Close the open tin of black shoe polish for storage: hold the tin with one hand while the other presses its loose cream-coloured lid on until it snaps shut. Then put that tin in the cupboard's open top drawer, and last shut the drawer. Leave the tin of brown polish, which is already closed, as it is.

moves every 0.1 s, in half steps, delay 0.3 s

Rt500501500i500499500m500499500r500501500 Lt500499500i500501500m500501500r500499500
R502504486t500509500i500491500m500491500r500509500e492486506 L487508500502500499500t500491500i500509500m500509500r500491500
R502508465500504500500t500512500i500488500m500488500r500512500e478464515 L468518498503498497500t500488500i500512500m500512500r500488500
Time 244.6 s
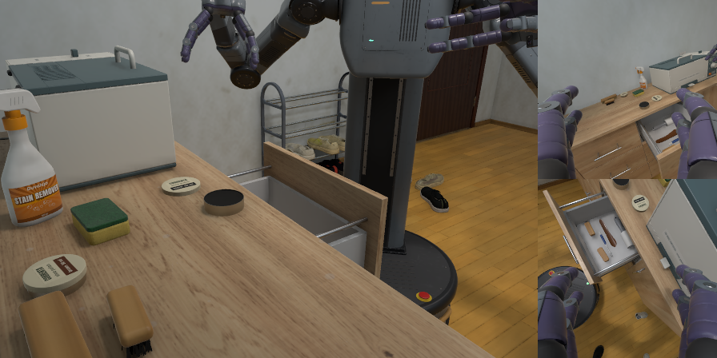C523 R469536532492590457401487490151t522413676i522587676m478587676r478413676e481558628 L583512442404507472475528592151t522588676i522412676m478412676r478588676e697569531

R505514442500506497500t500511500i500489500m500489500r500511500e461464496 L448532496506498498500t500489500i500511500m500511500r500489500
R507520423499506496500t500507499i500490499m500490499r500510499e447468473 L433542493510498497500t500493500i500511500m500511500r500489500
R509522408499506496500t500505500i500489500m500489500r500511500 L421548491511496494500t500495500i500511500m500511500r500489500
R511524399499508496500t500505500i500489500m500489500r500511500 L414552492511496494500t500495500i500511500m500511500r500489500
R511524396497508497500t500507500i500488500m500488500r500512500 L410556493511496494500t500494500i500511500m500511500r500489500e462510462
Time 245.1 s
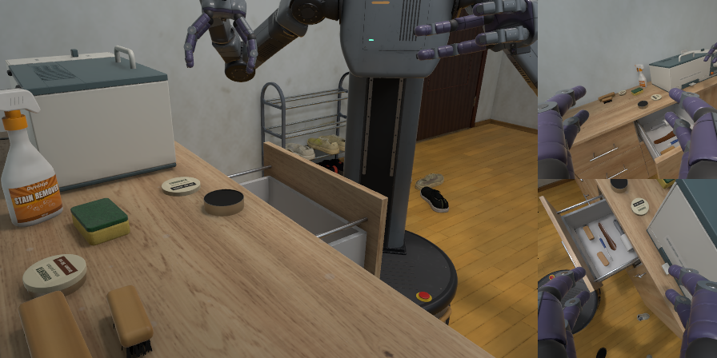C523 R470538523492590458401488493129t522426676i522574676m478574676r478426676e476552628 L575517442405509471474526593130t522574676i522426676m478426676r478574676e696569528

R511524396497508497500t500508500i500489500m500489500r500511500 L408556494512496496500t500493500i500504500m500504500r500496500
R510524394497508497500t500508500i500490500m500490500r500510500 L407556493512494496500t500492500i500504500m500504500r500496500
R510524394497508497500t500508500i500495500m500495500r500505500 L408556491512494493500t500491500i500504500m500504500r500496500
R510526394496508495500t500509500i500497500m500497500r500503500 L410556493512496493500t500499500i500507500m500507500r500493500e435516467
R507526394496508495500t500501500 L410556493512496493500t500491500i500521499m500521499r500479499e427520474
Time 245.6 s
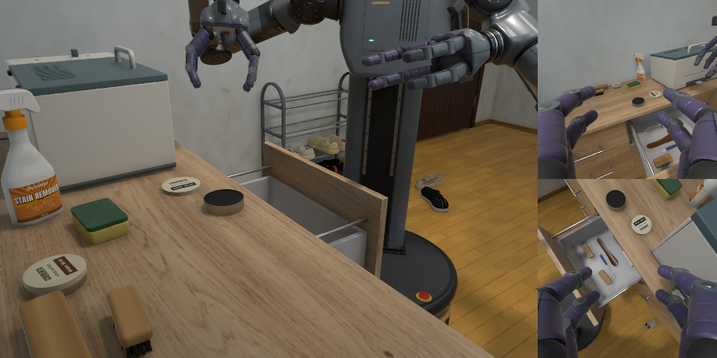C523 R473545496492591460400492501101t522436676i522556676m478556676r478444676e457537615 L551532439406517469472517594106t522565676i522440676m478440676r478560676e688571518

R498528399496508495500t500504500i500487499m500487499r500513499 L410554493511496494500t500498500i500500499m500500499r500500499e426516478
R489530406496508495500t500502500i500499500m500499500r500501500 L414552492511496494500t500491500i500507500m500507500r500493500e428512481
R477534411496508495500t500505500 L415552494511496494500t500502499i500490500m500490500r500510500e428512484
R465540412496508495500e500412433 L413556493512496493500e425510486
R453544419496506495500 L416558491511496494500t500504500
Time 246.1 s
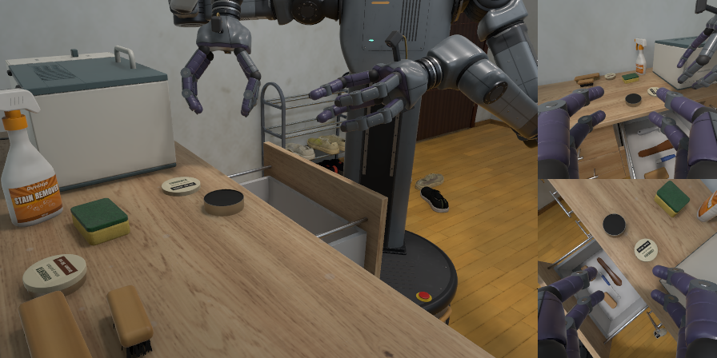C523 R474553467492592461401495509082t522445676i522547676m478547676r478453676e443508594 L526548437409526468469509595085t522555676i522451676m478451676r478549676e670575510

R446542430495506497500 L424558489509496495500
R446540446496504498500 L436556490507496497500
R451532458496502498500 L448550490
R458524470499502498500 L463544489502498499500
R468518479499502498500 L474534490
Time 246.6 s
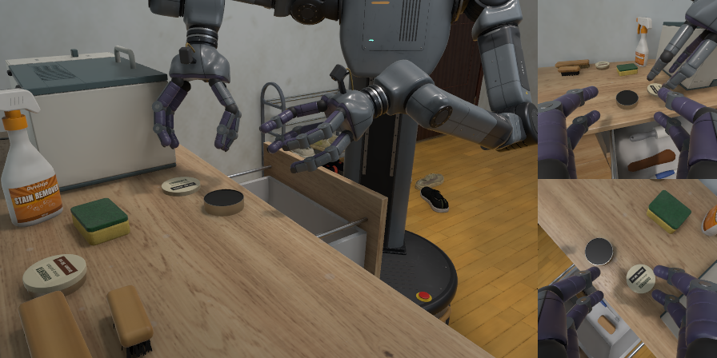C523 R463564446492592461401499516083t522448676i522551676m478551676r478449676e443486575 L503564435411533468466501594094t522557676i522444676m478444676r478556676e650577506

R479512486497502500500 L485520494e483504504
R491506495 L493510498
hold
hold
hold
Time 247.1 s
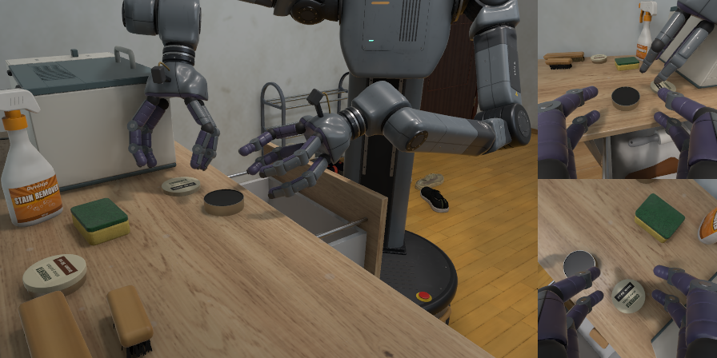C523 R454570440493591460402500518083t522448676i522551676m478551676r478449676e444483568 L495573432412534468465500594094t522557676i522444676m478444676r478556676e642577506

R497514505
R495528509
R494538512
R496540511
R498536510
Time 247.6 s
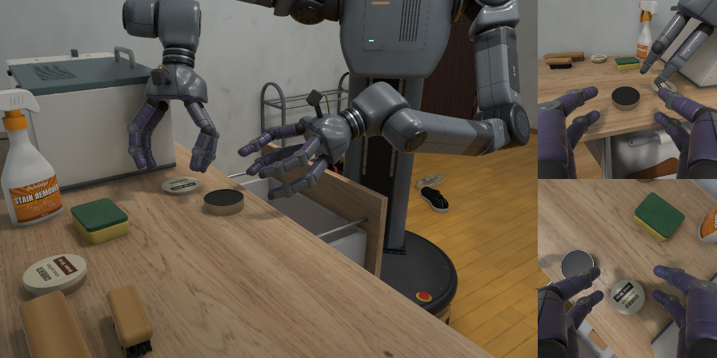C523 R453572440493591460402500518083t522448676i522551676m478551676r478449676e444484568 L495573432412534467465500594094t522557676i522444676m478444676r478556676e642577506

R499528506
R500518500
R500510500
hold
hold
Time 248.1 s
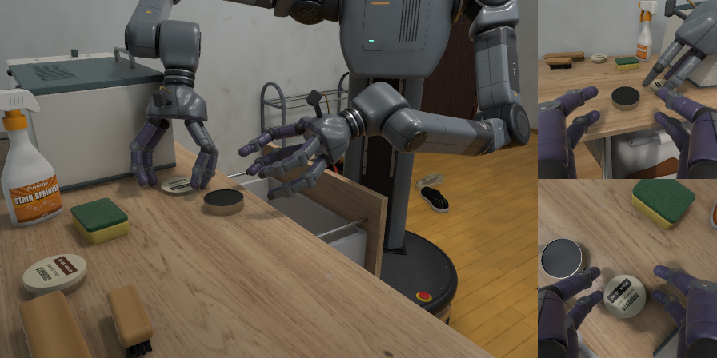C523 R453581442493591460402500518083t522448676i522551676m478551676r478449676e444486568 L495573432412534467465500594094t522557676i522444676m478444676r478556676e642577506

R498500501t500503500i500497500m500497500r500502500
R498492501t500505500i500493500m500493500r500507500
R499490498t500513499i500480498m500480498r500520498
Rt500524496i500467493m500467493r500534493
Rt500502500i500499500m500499500r500501500
Rt500501501i500503502m500501501r500498501
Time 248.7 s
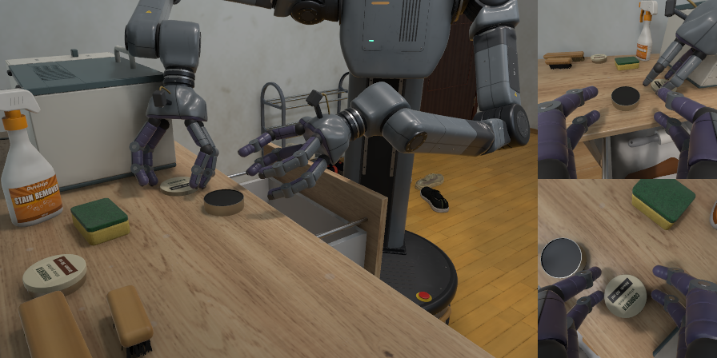C523 R453581442493591460402500518078t522451676i522549676m478549676r478451676e444486568 L495573432412534467465500594094t522557676i522444676m478444676r478556676e642577506

Rt500503500i500496501m500489499r500510499
Rt500517496i500477494m500476495r500523495
Rt500519495i500471491m500470492r500530492
Rt500494502i500511502m500496500r500504500
Ri500521506
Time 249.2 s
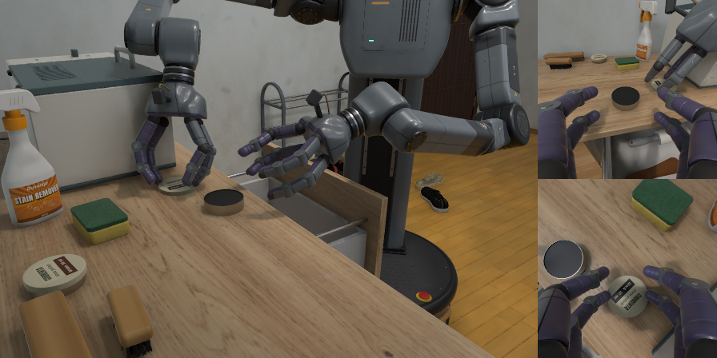C523 R453580442493591460402500518048t522465675i522532675m478538675r478462675e444486568 L495573432412534467465500594094t522557676i522444676m478444676r478556676e642577506

Rm500495500r500505500
Rm500494500r500506500
hold
R500502500m500493500r500507500 Lt500499500i500501500m500501500r500499500
R502494499r500508499 L499502498t500496500i500506500m500506500r500494500
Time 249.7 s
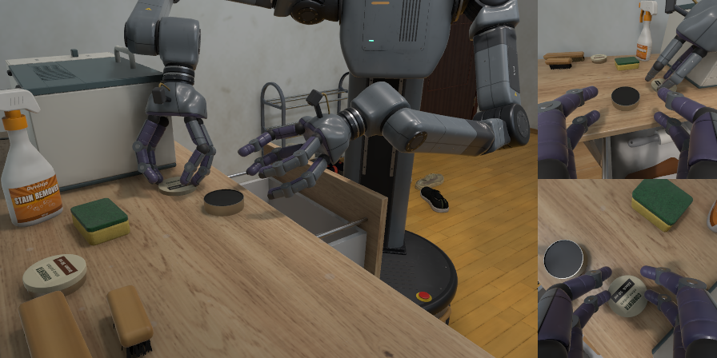C523 R453580442493591460402500518044t522467676i522530675m478538676r478462676e444486568 L495573432412534467465500594094t522557676i522444676m478444676r478556676e642577506

R503482497500498500500m500492499r500508499 L495504497500500503500t500498500i500502500m500502500r500498500
R506464498500494500500m500491498r500509499 L488504494499500506500t500497500i500505500m500505500r500495500
R510446497500490500500 L482508494498500507500t500501500i500498500m500498500r500502500
R517432492500484500500m500490498r500510498e499500511 L477510490496500508500t500501500
R522430490500478500500m500490497 L473512488496500511500t500501500
R528444487500472500500m500489497r500511497 L470514488496500511500
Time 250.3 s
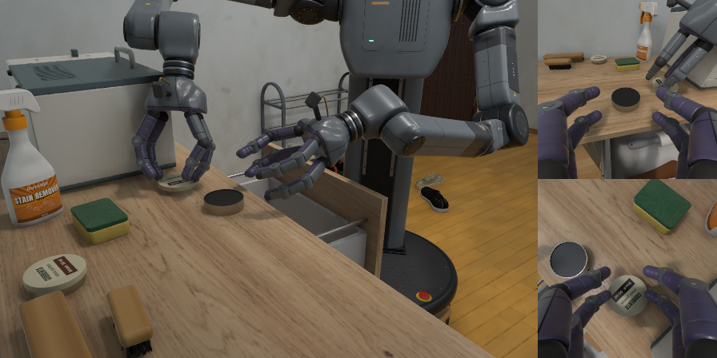C523 R453576442493591460401500516050t522465676i522534676m478538677r478462677e444485570 L494574431411532467465499594088t522554676i522447676m478447676r478553676e641577506

R532456485500466500500 L469516487496500511500
R533472484502464499500m500488497r500512497 L470514488496500511500
R535482482502464499500m500487497r500513497 L471514490496498508500
R535486482500466500500 L474512490
R530488486499470498500m500486496r500514496 L478508492
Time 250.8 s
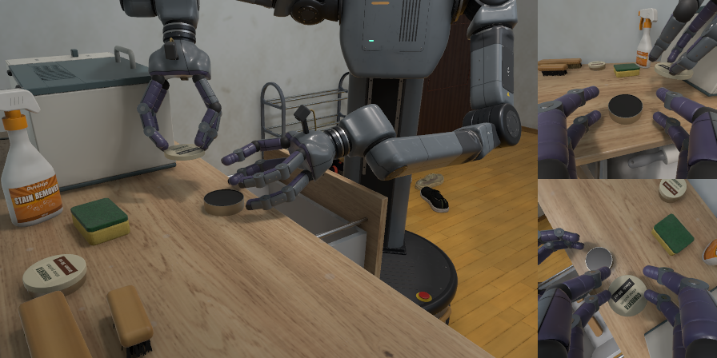C523 R460559439503591459400499493050t522465676i522534676m478538677r478462677e444484570 L486577428409523467466500594090t522555676i522446676m478446676r478554676e635577506

R527488489499474498500r500515496 L485506494
R524490491500478500500m500485496 L488506497
R517492492500484500500m500484496r500516496 L492504496
R512494493499488498500 L496502498
Rm500483496r500517495
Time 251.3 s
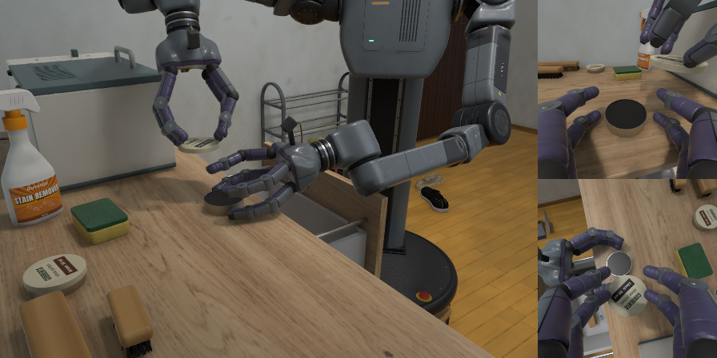C523 R468556435514591462406500465050t522465676i522534676m478538676r478462677e445482564 L479579426408519466465500594090t522555676i522446676m478446676r478554676e629576505

R503500500500498500500m500482496
Rr500518495
Rm500481495r500519495
R500500497
R509502485m500480495r500520495 L499500498m500500501
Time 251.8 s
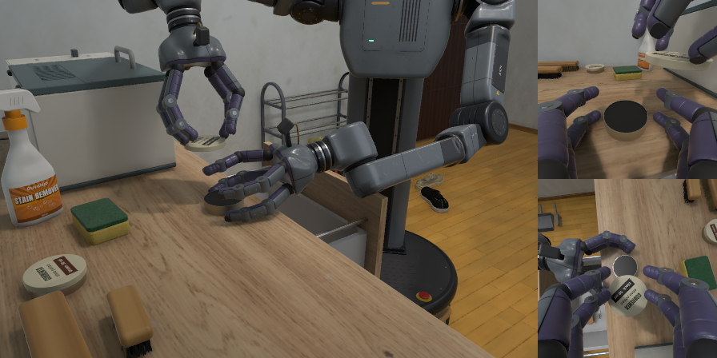C523 R472554434519591464411500454050t522465676i522534676m478538676r478462676e446481562 L478580425408519466465500594090t522555676i522446676m478445676r478555676e628575505

R522506470499500498500m500479495 Lr500500501
R532510454r500521494 L500500497
R536516448497500500500m500478495r500522494e521478447 L503500497
R527534460492500496500e517480463
R515556480488500494500m500477494r500523494e504500489 L502500499r500499500
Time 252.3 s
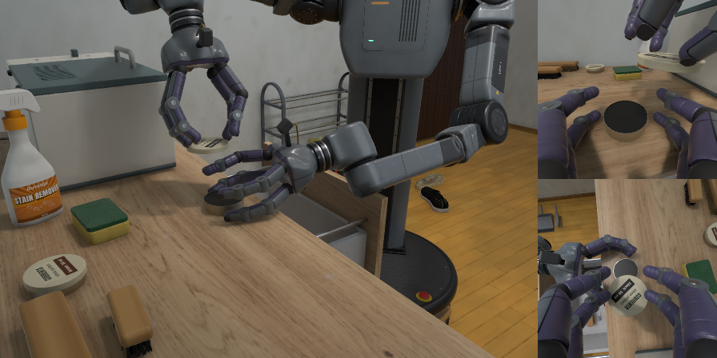C523 R474555431519591463411500454050t522465676i522534676m478538676r478462676e447480559 L478580425408520466465500594090t522555676i522446676m478445676r478555676e627575505

R503560497486502496500m500476494e494514505
R497554505488502494500r500524494e490516513 Lm500500499
R496544508491500495500m500475493r500525493e490518513 Lr500499499
R498534507492500496500e492518512 L500502500
R500520503m500474493r500526493e495510507 Lm500499500
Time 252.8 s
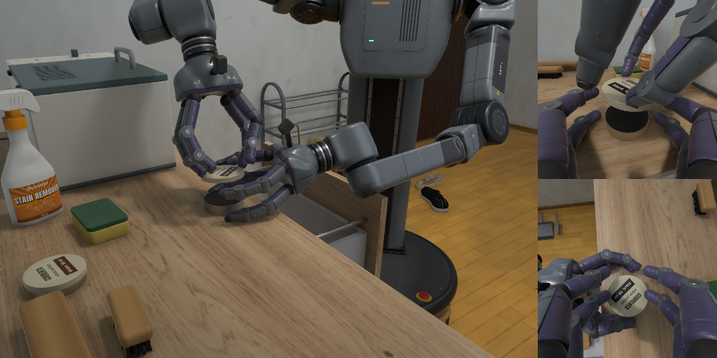C523 R480566422522588458411500454050t522465676i522534676m478538676r478462676e450478551 L478580425408519466465500594090t522555676i522446676m478446677r478555676e628575505

R498510501e500498500
R500504497m500473493r500527493e503492495
R505500493m500472492e507490489
R505500491r500528492e507492489
R504500492m500471492r500529492e505494491 L502500499
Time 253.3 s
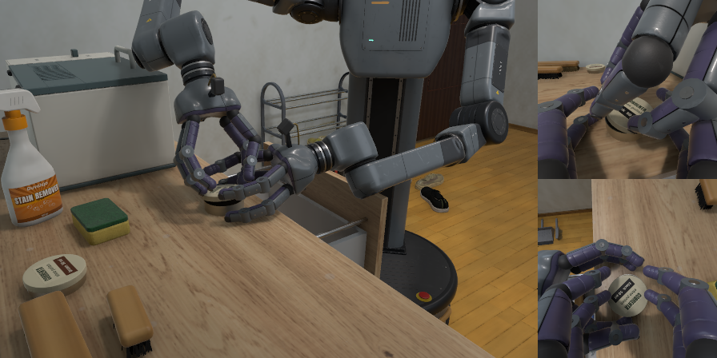C523 R480574423524585453411500454050t522465676i522534676m478538676r478462676e449480552 L478580425408519466465500594090t522555676i522446676m478445676r478554676e627575505

R503502495503500500500m500471491
R502504496507500502500m500470491r500530491
R503506495511500507500 Lr500500501
R503508495515500509500m500469491r500531491
R503508495513500507500m500469490
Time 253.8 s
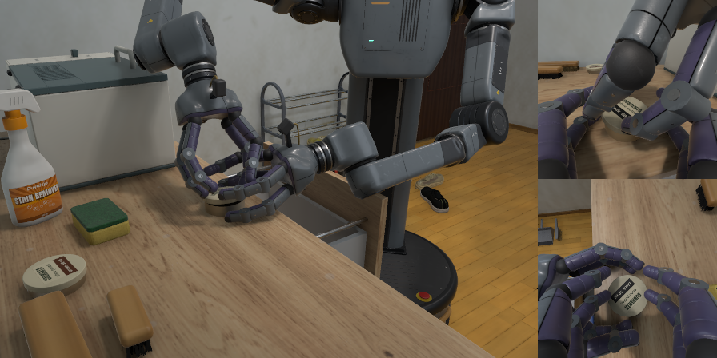C523 R481574421524585454411500455050t522465676i522534676m478538676r478462676e450478550 L478580425408519466465500594090t522555676i522446676m478445676r478554676e628575505

R502508496509500505500m500468490r500532490
R502504499
Rm500467490r500533490
Rm500467489r500533489
Rm500466489r500534489
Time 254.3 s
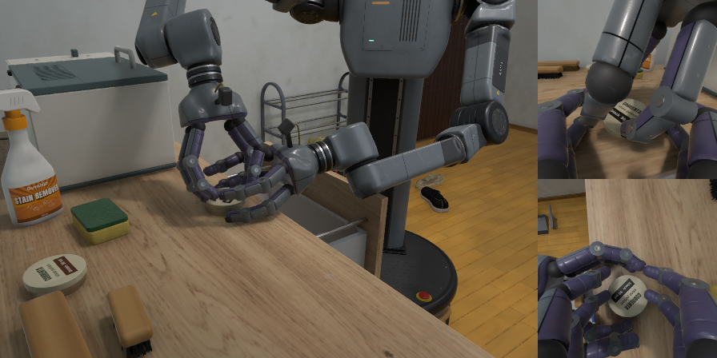C523 R481576420519591463411500454050t522465676i522535676m478538676r478462676e455475542 L478580425408519466465500594091t522555676i522445676m478445676r478555676e628575505

Lt500497500i500504500m500503500r500497499
Rm500465488r500535488 L501500502t500495500i500507500m500507500r500494499
L504500502t500489499i500517499m500517499r500484499
Rm500464488r500536488 Lt500483498i500525497m500525497r500476497
Rm500463487 Li500520498m500518498r500482498
Rr500537487 Lt500488498i500516497m500520496r500482497
Rr500538487 L500500500t500504501i500491502m500503500r500499500
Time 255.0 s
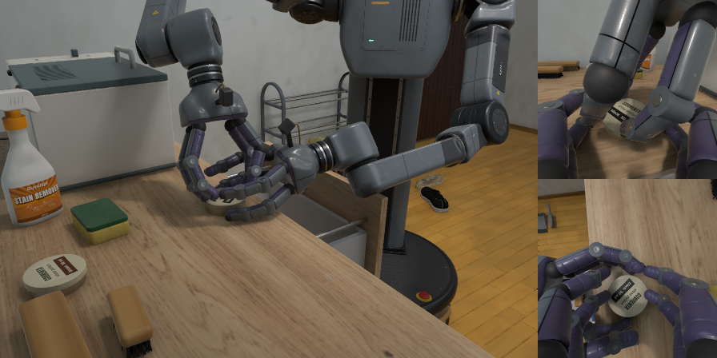C523 R481576420519591463411500455050t522465676i522535676m478538676r478462676e455474541 L478580425408519466465500594084t522551676i522448676m478449676r478551676e628575505

Rm500462487 Lt500507502r500499501
Rm500461486r500539486 Lm500504501r500499501
Lm500505501
Rr500540486 Lm500506500r500497500
Rm500460485 Lm500507499
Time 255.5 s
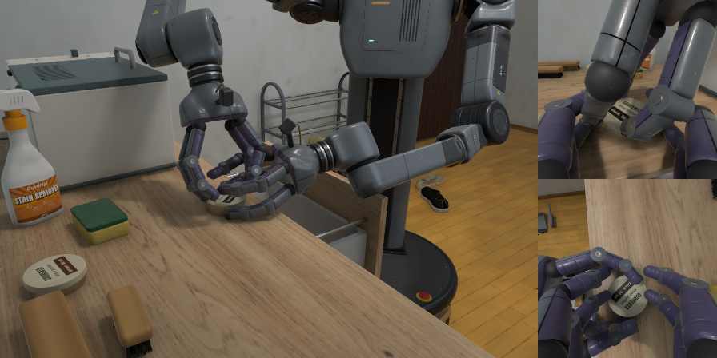C523 R481576420519591463411500454050t522465676i522535676m478538676r478462676e455474541 L479580425408519466465500594057t522539675i522463675m478455676r478543676e628575505

R500506500r500541485 Lm500507499
R500510500m500459485 Lm500508499r500496500
R500514500m500458484
R500518500r500542484 Lm500509499r500495500
R500522500r500543484 Lr500495499
R500526500m500457484 Lm500510498
R500528500 Lr500495499
R500532500r500544483 Lm500511498r500495499
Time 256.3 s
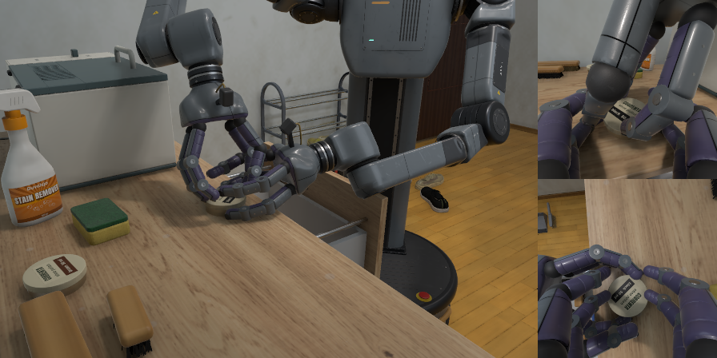C523 R481576420518591463411500454050t522465676i522535676m478538676r478462676e455474541 L479580425408519466465500594063t522541676i522459676m478456677r478543676e628575505

R500536500m500456483 Lm500512498r500494499
R500540500 Lm500513498
R499504498 L497504497
Lm500514497
Lm500513498r500493499
L501502502r500492499
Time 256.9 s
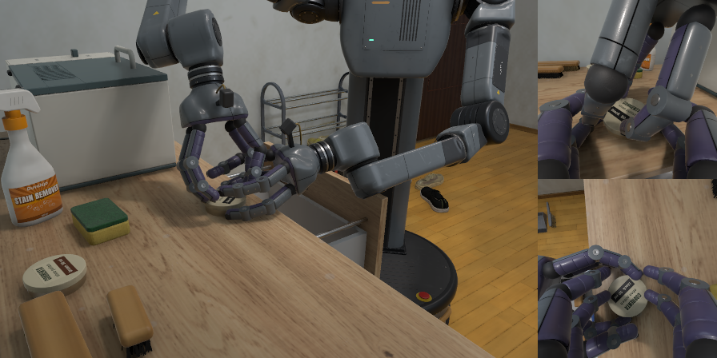C523 R481576420518591464411500455050t522465676i522535676m478538676r478462676e456475540 L479580425408519466465500594063t522541676i522459676m478455676r478543676e628575505

Lm500513498
Lr500491499
R500504500 L500502500t500503500i500497500m500510498r500494499
hold
Lm500509499
Li500497500
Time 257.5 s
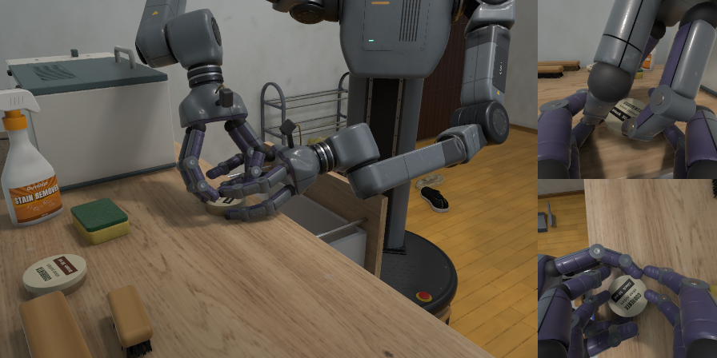C523 R481576420518591464411500454050t522465676i522535676m478538676r478462676e455474541 L479580425408519466465500594063t522541676i522459676m478457676r478544676e628575505

Lt500506500i500491501m500503500r500501500
Lt500511500i500485500m500497500r500507500
Lt500509500i500484500m500495500r500509500
Li500491500m500493500r500510500
Li500499500m500492500r500509500
Li500504500m500492500r500507500
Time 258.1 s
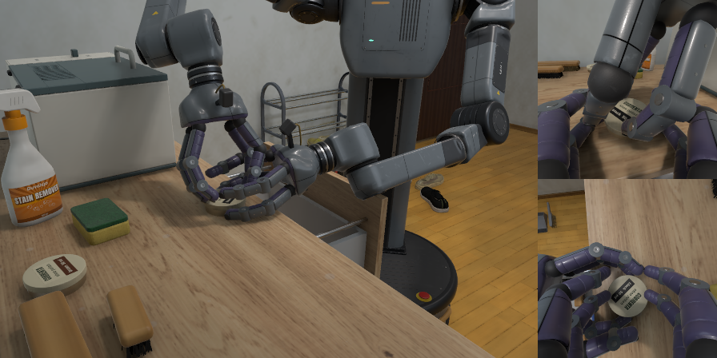C523 R481576420518591464411500454051t522465676i522536676m478538676r478462676e455474541 L479580425408519466465500594081t522550676i522450676m478456676r478545676e628575505

Lm500492500r500505500
Lr500504500
Lm500495500
hold
Lm500497500
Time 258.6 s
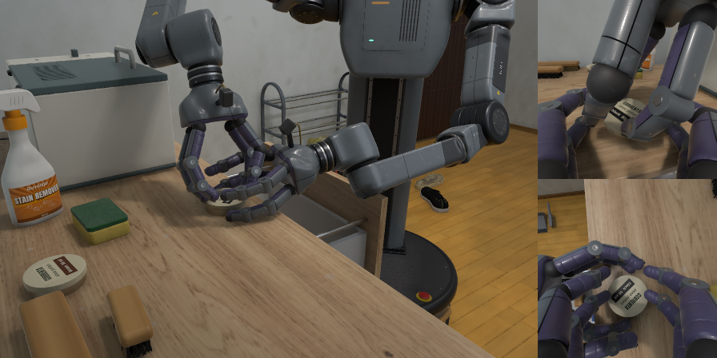C523 R481576420519591463411500454051t522465676i522535676m478538676r478462676e455474541 L479580425408519466465500594091t522554676i522444676m478447676r478555676e628575505

R500500500 Lr500501500
R500490500
R500474500 Lr500500499
R500452500 Lm500499500
R500434500 L508502501r500499500
R501416502 L528498509
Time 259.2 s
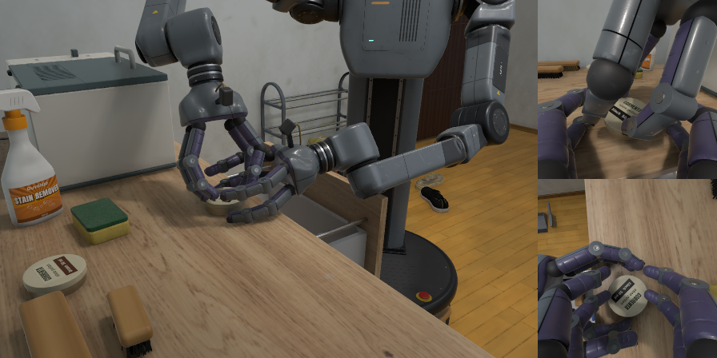C523 R481575420519591463411500454051t522465676i522535676m478538676r478462676e455474541 L479580425408519466465500594090t522554676i522445676m478444676r478557676e628575505

R503416507500504500500 L549492517r500499501
R505436519500516500500 L567484523m500501500r500499500
R504464530498526501500 L579480529r500499500
R506488536498532501500 L588480532r500499500e582518529
R507502541498534501500 L591480537502500499500t500493500i500507500m500507500r500493500e583514533
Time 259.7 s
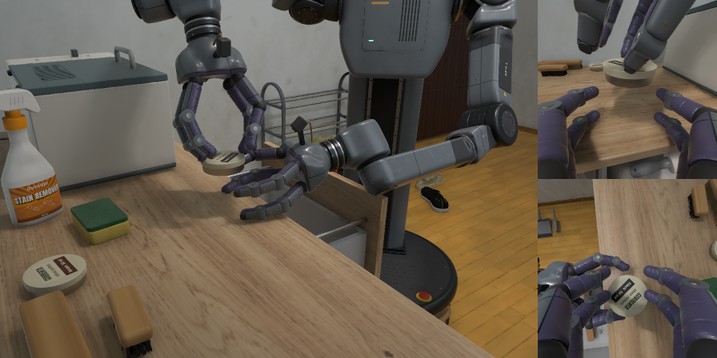C523 R481556421518591462410500457051t522465676i522535676m478538676r478462676e455468547 L486579427408520466465500594090t522554676i522445676m478444676r478556676e634577506

R508506542498534501500 L593480539505498491500t500488500i500512500m500512500r500488500e580508533
R508506542498536501500 L593482539507496484500t500488500i500512500m500512500r500488500e573502531
R505508542500536503500e525456518 L593484539509494480500t500488500i500512500m500512500r500488500e569498529
R505508542500534503500e523464515 L593484539509494480500t500488500i500512500m500512500r500488500e567494526
R507508541498534501500e517472515 L593484539511494481500t500488500i500512500m500512500r500488500e566488521
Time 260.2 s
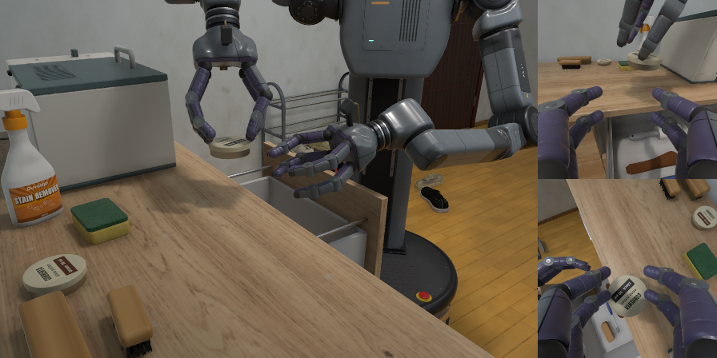C523 R482554432504590457401498487050t522465676i522535676m478538676r478462676e457458557 L510575437410525465463499593073t522545676i522453676m478452676r478547676e656581514

R507508541498536501500e517474512 L593486539512494480500t500489500i500512500m500512500r500488500e566484519
R507508541498536501500e516476507 L593486539511494478500t500495500i500505500m500511500r500490500e565478514
R507508541498536501500e515480506 L593486539511494478500t500496500i500505500m500505500r500495500e565474514
R507506541498536501500e511486504 L593486539509494480500e564470513
R505508542500536503500e510490502 L591490540511494478500t500493498i500509498m500506498r500494498e564468510
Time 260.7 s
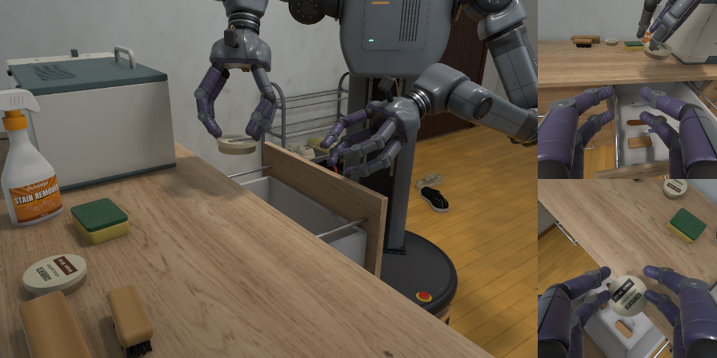C523 R483556443488589456402497521050t522465676i522535676m478538676r478462676e463448561 L536572448418544462457498590037t522527676i522471676m478470676r478529676e675579522

R504508540498536504500e507494499 L590500538511494476500t500499500i500501500m500501500r500499500e562464510
R506506539497534503500e502498499 L580518533511494476500t500501500i500501500m500501500e554464513
R508506539498534501500e497502497 L561550525511494478500t500503501i500498501e541474519
R507508541498536501500e497506493 L537578514509494482500e523488522
R506510539498536501500e494510489 L511594501507496487500e502504519
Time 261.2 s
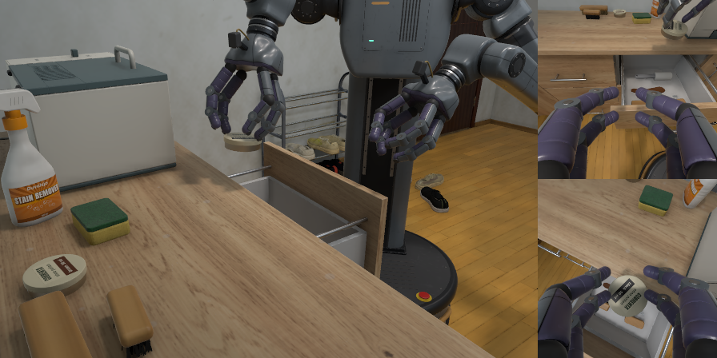C523 R484558454472587460415497552050t522465676i522535676m478538676r478462676e465445563 L561571458431562463452499587027t522522675i522476675m478476675r478524675e693571526

R506508539498536501500e491514489 L496596495505498491500e488514510
R506510539498536501500e490518488 L489590493504498492500e482518509
R506508539498534501500e489520486 L491580495504498492500e479518506
R504506537497534503500e493514485 L492568496502498493500
R506508539498534501500e499510483 L492554496502498496500
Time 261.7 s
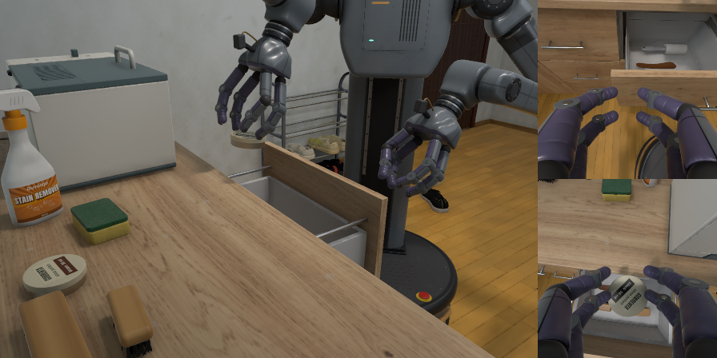C523 R485560466460586469437498577050t522465676i522535676m478538676r478462676e463447562 L567594460441573465448499585030t522525676i522475676m478476675r478525676e698569531

R506508536498532501500e495514484 L495540497502498496500
R505506532498530501500e490518485 L499526498
R504506527498524501500e497510487 L500512500
R502504522500520500500e504500489
R503502516501514502500e505498491 L500500500
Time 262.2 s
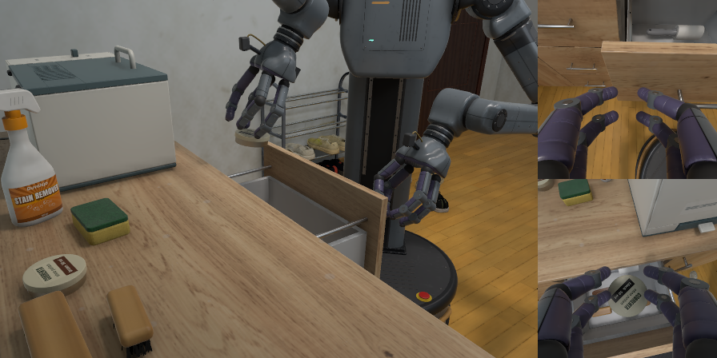C523 R487562475451585480461500592050t522465676i522535676m478538676r478462676e461451559 L565609459446577466447500585030t522525676i522475676m478476675r478525676e694573533

R502502512501510502500
hold
hold
hold
R502522499
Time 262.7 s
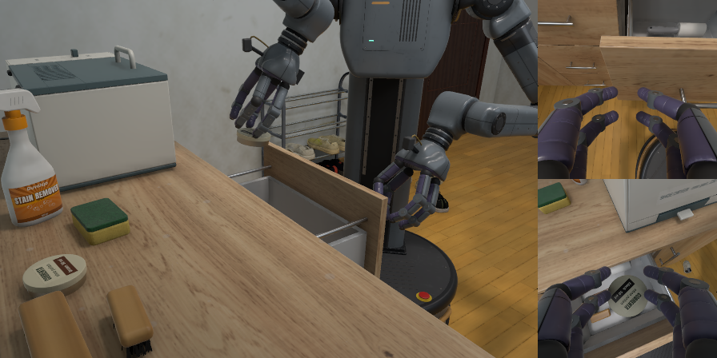C523 R487564481447584489479500598050t522465676i522535676m478538676r478462676e461453556 L565611459446577466447500585030t522525676i522475676m478476675r478525676e693573533

R500546500
R496568501e482542468
R490580503e478552466
R477592506e487542467
R468596508
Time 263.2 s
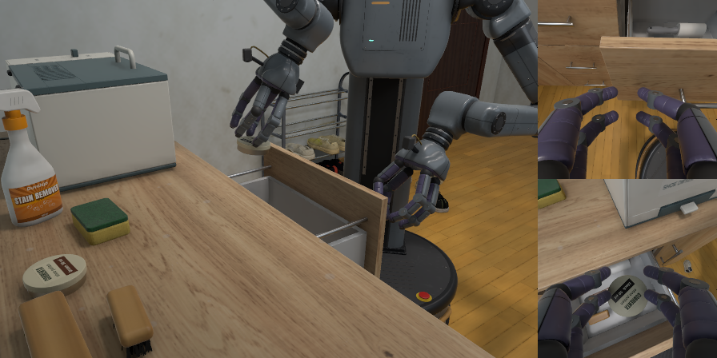C523 R487570481447584489479499598050t522465676i522535676m478538676r478462676e462453553 L565611459446577466447500585030t522525676i522475676m478476675r478525676e693573533

R465596510
R463594509
R462596510
R463596509
R466592509
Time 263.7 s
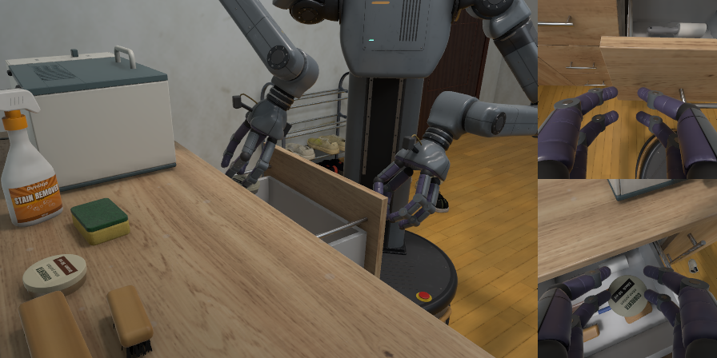C523 R480593483447584489479499598050t522465676i522535676m478538676r478462676e458465543 L565611459446577466447500585030t522525676i522475676m478476675r478525676e693573533

R468584508
R475574507
R484564505
R494550502e516522466
R498536501e538498452
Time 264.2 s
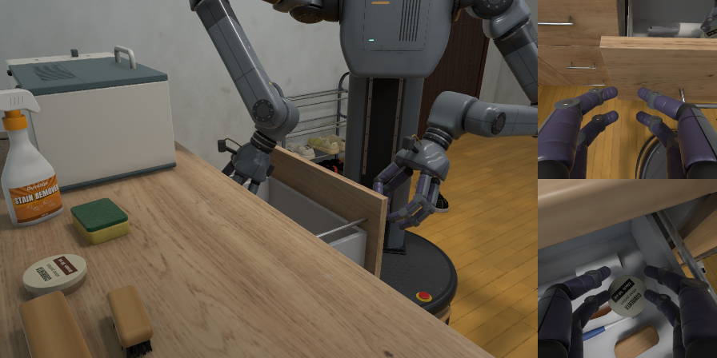C523 R470621485447584489479499598050t522465676i522535676m478538676r478462676e458478533 L565611459446577466447500585030t522525676i522475676m478476675r478525676e693573533

R500522500e541486455
R500510500e527488473
R500506500e513494487
hold
hold
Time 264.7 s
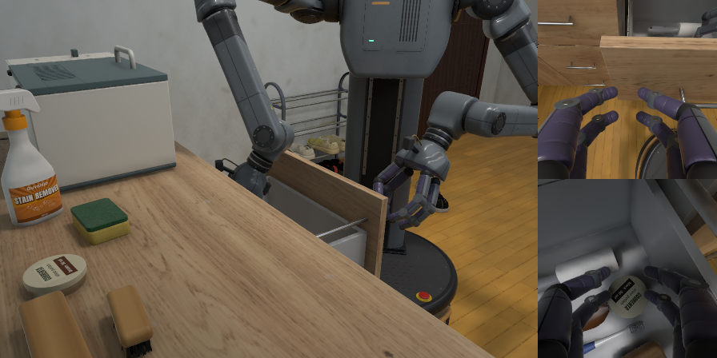C523 R468632486447584489478500598050t522465676i522535676m478538676r478462676e465482523 L565611459446577466447500585030t522525676i522475676m478476675r478525676e693573533

hold
R500504500t500497500i500503499m500459484r500541484e492506506
R500502500t500495500i500505500m500461485r500539485e489508509
Rt500488500i500512500m500469489r500531489e491506508
Rm500471489r500529489
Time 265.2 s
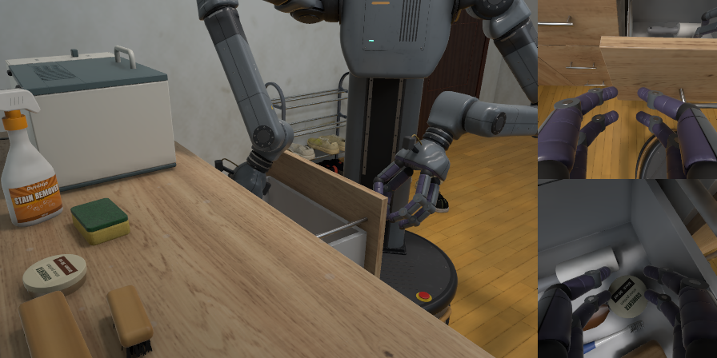C523 R468632486448584489478500598050t522465676i522535676m478538676r478462676e467480522 L565611459446577466447500585030t522525676i522475676m478476675r478525676e693573533

Ri500509500m500472490r500528490
Ri500507500m500473490r500525491
R500500503i500507500m500474491r500523492
Ri500508500m500476492r500521493
Rm500478493r500520494
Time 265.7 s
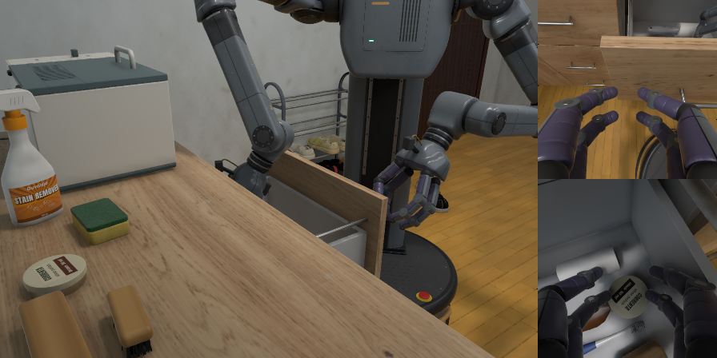C523 R468632485448584489478499598071t522453676i522543676m478539676r478463675e465482523 L565611459446577466447500585030t522525676i522475676m478476675r478525676e693573533

Ri500509499m500480493r500519494
Rm500482494r500517495
Ri500509499m500484495r500516495
Ri500510500m500486497r500515496
Ri500510500m500487497r500513497
Ri500511500m500489498r500511498
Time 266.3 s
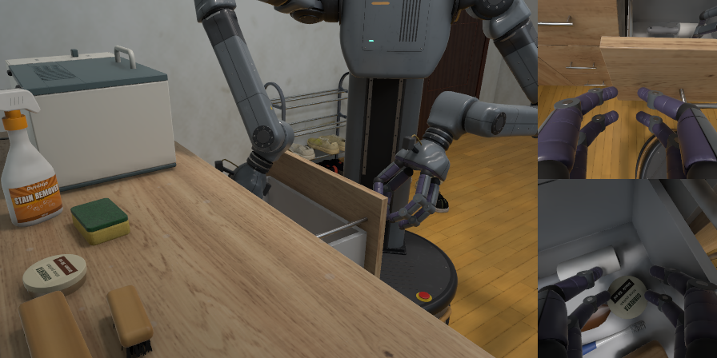C523 R468632485448584489478500598073t522453676i522545676m478538674r478461675e465482523 L565611459446577466447500585030t522525676i522475676m478476675r478525676e693573533

Rm500491499r500510498
Ri500511500m500493499r500508499
Ri500511500m500494500r500506499
Ri500511500m500496500r500504500
Ri500511500m500498500r500503500
Ri500512499m500500501r500501500
Rm500502500r500499500
Rm500503500r500497500
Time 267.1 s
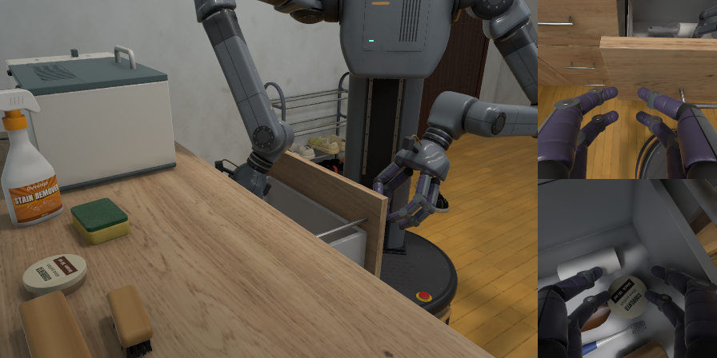C523 R468632485448584488478500598075t522453676i522547676m478538675r478462675e465482523 L565611459446577466447500585030t522525676i522475676m478476675r478525676e693573533

Rm500505500r500494501
Rm500507500r500492501
Rm500506501
hold
Rm500502500r500498500
Rm500501500
hold
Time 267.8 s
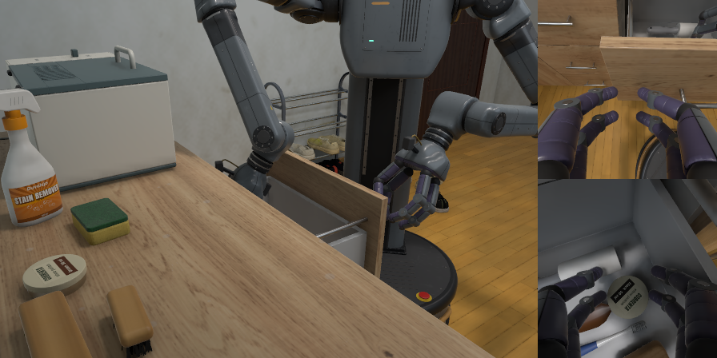C523 R469632485448584488478500598075t522453676i522547676m478546676r478454676e465482523 L565611459446577466447500585030t522525676i522475676m478476675r478525676e693573533

Ri500512499
hold
R499498508 L498498504
R499486508e482498522 L491498515
R501470507i500513500e465498543 L481500528
R502452506e457496558 L471498544
R508436504e465484556 L464498557
R518420501e480466549 L457500568
R530408496i500509499e493454539 L452500574
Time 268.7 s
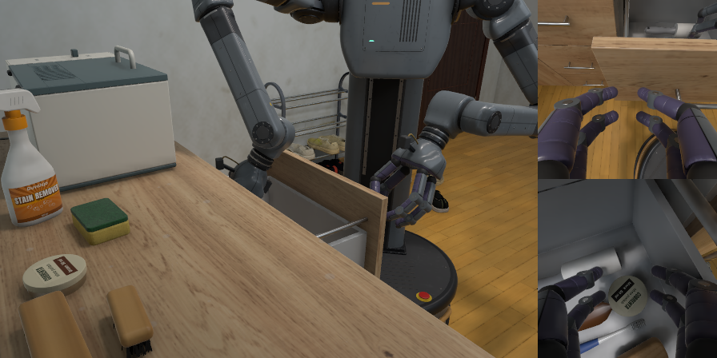C523 R469629485448585489478500598075t522453676i522548676m478547676r478453676e462482527 L563611462446577466447500585030t522525676i522475676m478476675r478525676e692574534

R537402491i500496500 L447498578
R535404492i500490500 L449500574
R526426494 L462500558
R519450495i500494500 L473496540e495498468
R516462495 L478498530e511476412
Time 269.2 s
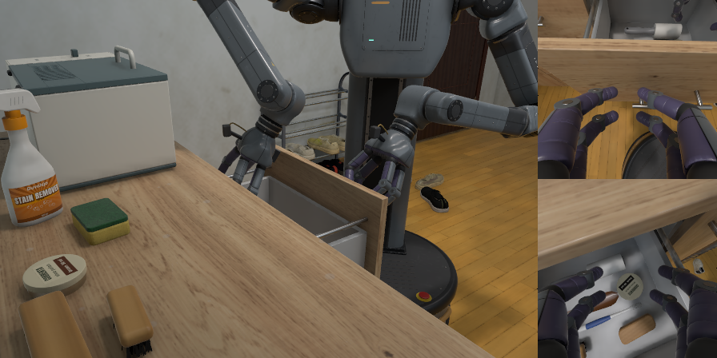C523 R475607484448585488478500598086t522453676i522558676m478547676r478453676e457472539 L551611480446577465447500585030t522525676i522475676m478476675r478525676e685580540

R513462494 L480502526e513462385
R515462496 L481502528e504454384
R516456500 L482510525e494450390
R517450499 L481524518e485448394
R517448496 L480532513e474446398
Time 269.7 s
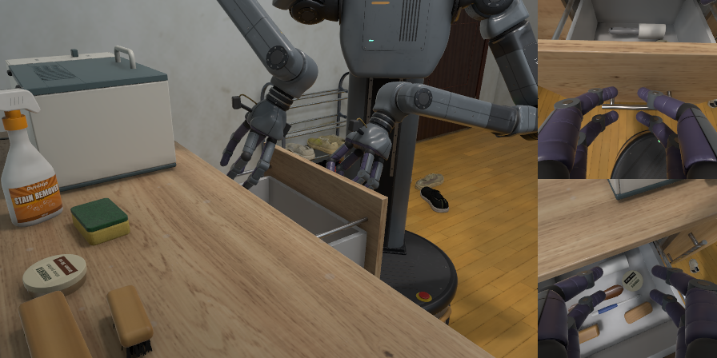C523 R481593483448584488478500598076t522453676i522548676m478547676r478453676e458466544 L542611492446576465446501584030t522525676i522475676m478476675r478525676e683577527

R516444500 L482534509e466444404
R509430518 L484544503e463442412
R500416536 L487556493m500499501e459442423
R491416546 L489544493e461446436
R484422551 L495532497e464452449
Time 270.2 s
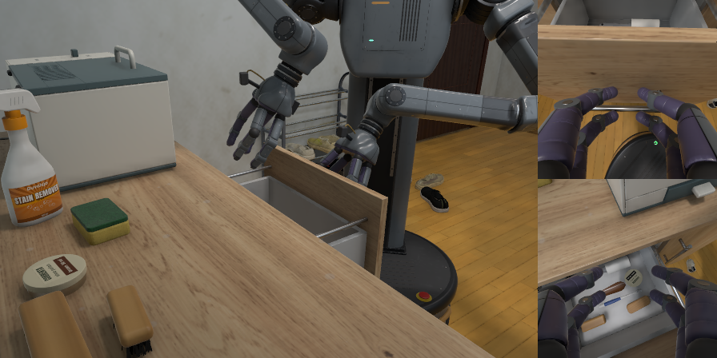C523 R485579482448584488478500598076t522453676i522548676m478547676r478453676e458461550 L537616497446576465446501584030t522525676i522475676m478476675r478523675e678564499

R486430550 L497522497e475466466
R487436544 L499512498e485480481
R487442541501502502500 L502508499502500499500e492490491
R488448536 Le495496497
R490458529e497520544
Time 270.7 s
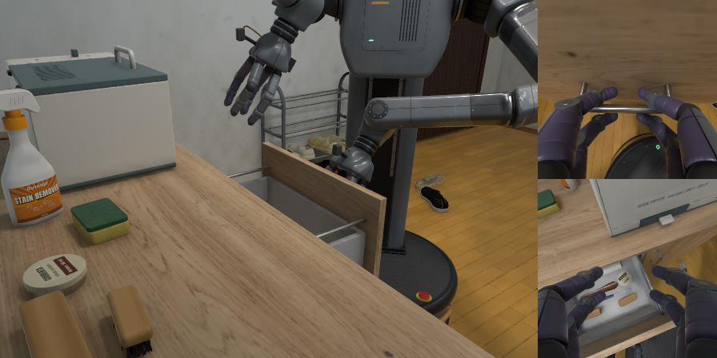C523 R483557494448585488478501597076t522453676i522548676m478547676r478453676e451463576 L534627496446576465446500584030t522524676i522475676m478475676r478525676e668551483

R492468522e503502533
R494482515
R497494505
hold
hold
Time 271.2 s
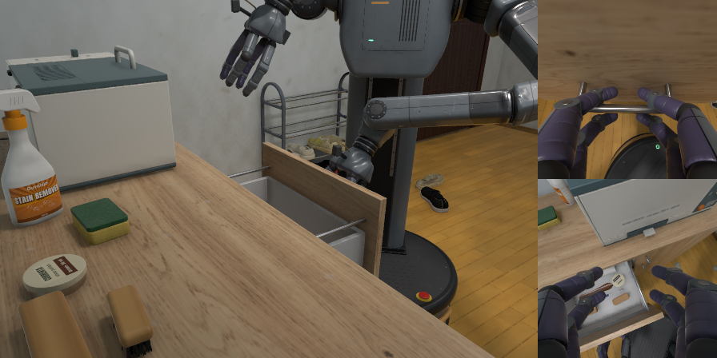C523 R481544503448585488478501598076t522453676i522548676m478547676r478453676e448472592 L535627496446577466446500584030t522525676i522476676m478475676r478525676e667549482

L499506498
R500498500 L493506495
L484506490
L472506481
L463506476
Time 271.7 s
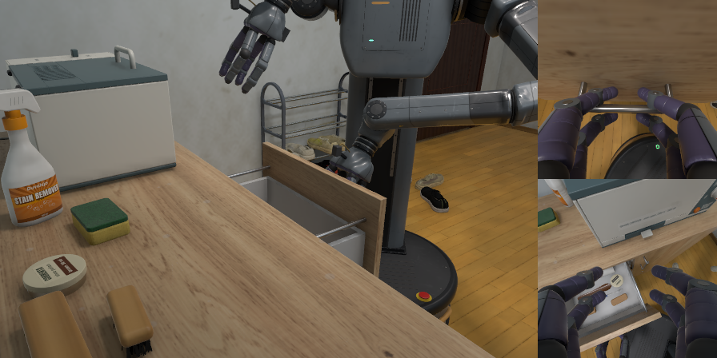C523 R480544504448584488479500598076t522453676i522548676m478547676r478453676e448472592 L534627496446577466446500584030t522525676i522476676m478475676r478525676e667549482

L455506469
L447506466
L440506461
L436506459
L432506457i500499501
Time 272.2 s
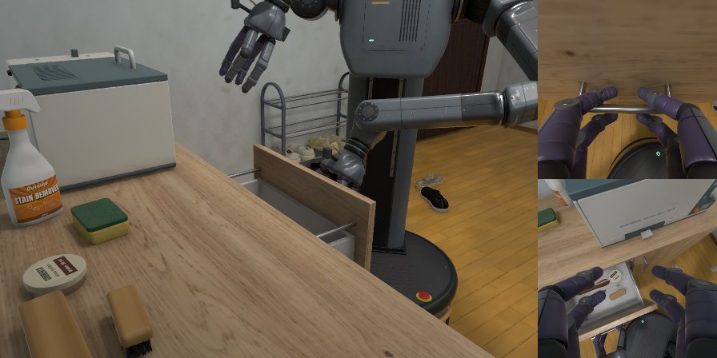C523 R480543504448584488479500598076t522453676i522548676m478547676r478453676e448471592 L527628491446577466446500584030t522524676i522476676m478475676r478525676e660550480

L431506455
L430506454
L431506455t500501501
L433506459
L439506462
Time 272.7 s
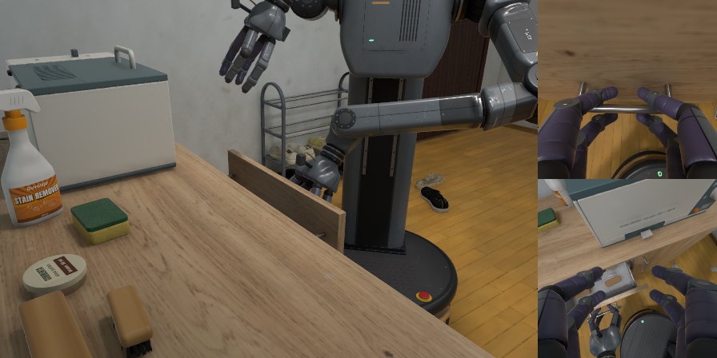C523 R480543504448584488479500598076t522453676i522548676m478547676r478453676e448471592 L510628480446577465446500584030t522524676i522476676m478475676r478525676e645550479

L447506466
L452506469
L462506474t500502500
L469506481
L479506486
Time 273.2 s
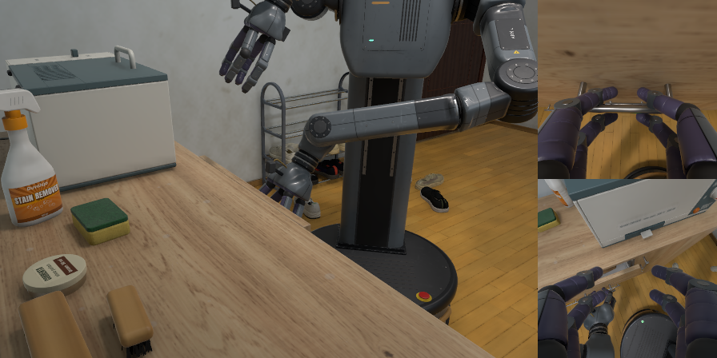C523 R480543504448584488479500598076t522453676i522548676m478547676r478453676e448471592 L493628470446577466446500584030t522524676i522475676m478475676r478525676e630549479

L484506490i500499501
L487506493
L491506495
L493506498
L497506500
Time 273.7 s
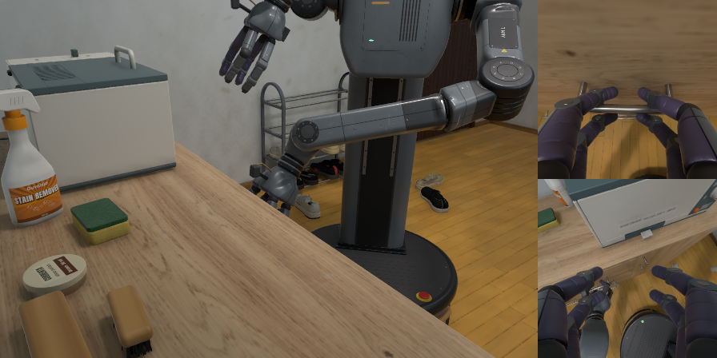C523 R480543504448584488479500598076t522453676i522548676m478547676r478453676e448471592 L485627464446577465446500584030t522525676i522476676m478475676r478525676e623548480

L497506500
L493506498i500499500
L493506498
L492506496t499500501
hold
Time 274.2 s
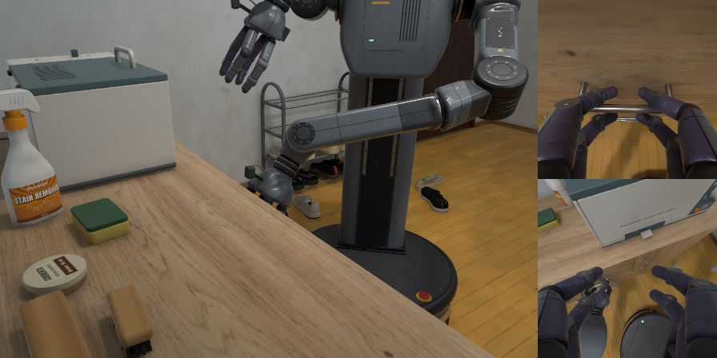C523 R481543504448584488479500598076t522453676i522548676m478547676r478453676e448471592 L483627463446577465446500584031t522525676i522476676m478475676r478525676e620547481

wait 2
L495494497
L496482498t501501500
L501462502
L512446508t501504500i500496501m500497500r500504500
L532444521t501513499i500486500m500488499r500512500
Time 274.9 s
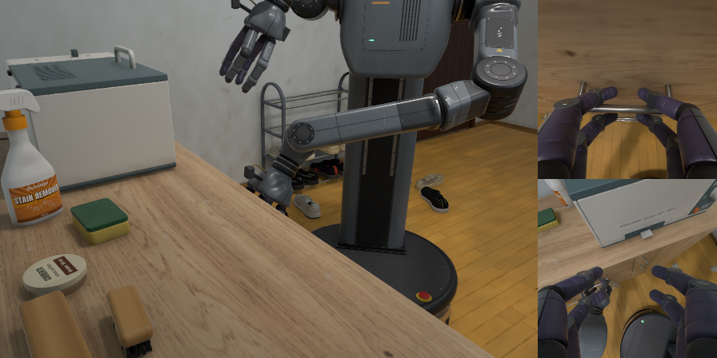C523 R480543504448584488479500598076t522453676i522548676m478547676r478453676e448472592 L483627463447577465446500584031t521525677i522475676m478475676r478525676e620547481

L550448534t500511500i500488500m500488500
L556452535i500492499r500508500
L552458533
L544464529m500499500
L537470524
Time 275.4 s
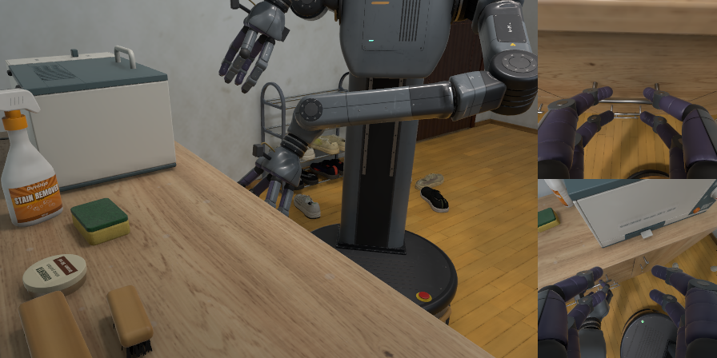C523 R480543504448585488479500598076t522453676i522548676m478547676r478453676e448472592 L489615467446577465446500584052t523536676i522465676m478466676r478534676e628543476

L528478519
L521484514
L511490507
hold
hold
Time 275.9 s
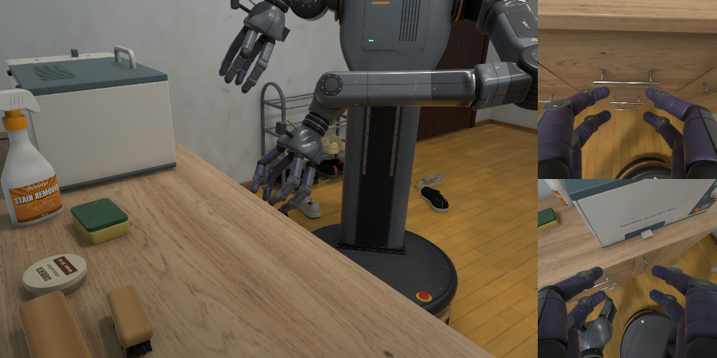C523 R480543504448584488479500598076t522453676i522548676m478547676r478453676e448472592 L500606474446577465446500584055t522537676i522462676m478463676r478537676e639540474

L500500500
hold
hold
hold
hold
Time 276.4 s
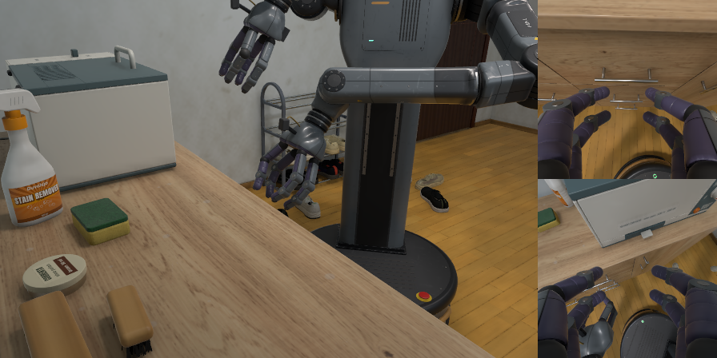C523 R480543504448584488479500598076t522453676i522548676m478547676r478453676e448471592 L502604475446577466446500584056t522537676i522462676m478463676r478537676e640540473

hold
hold
hold
hold
hold
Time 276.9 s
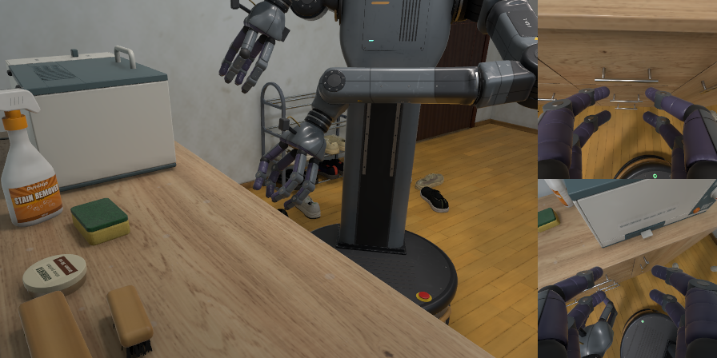C523 R480543504448584488479500598076t522453676i522548676m478547676r478453676e448471592 L502604475446577466446500584056t522537676i522462676m478463676r478537676e640540473

done
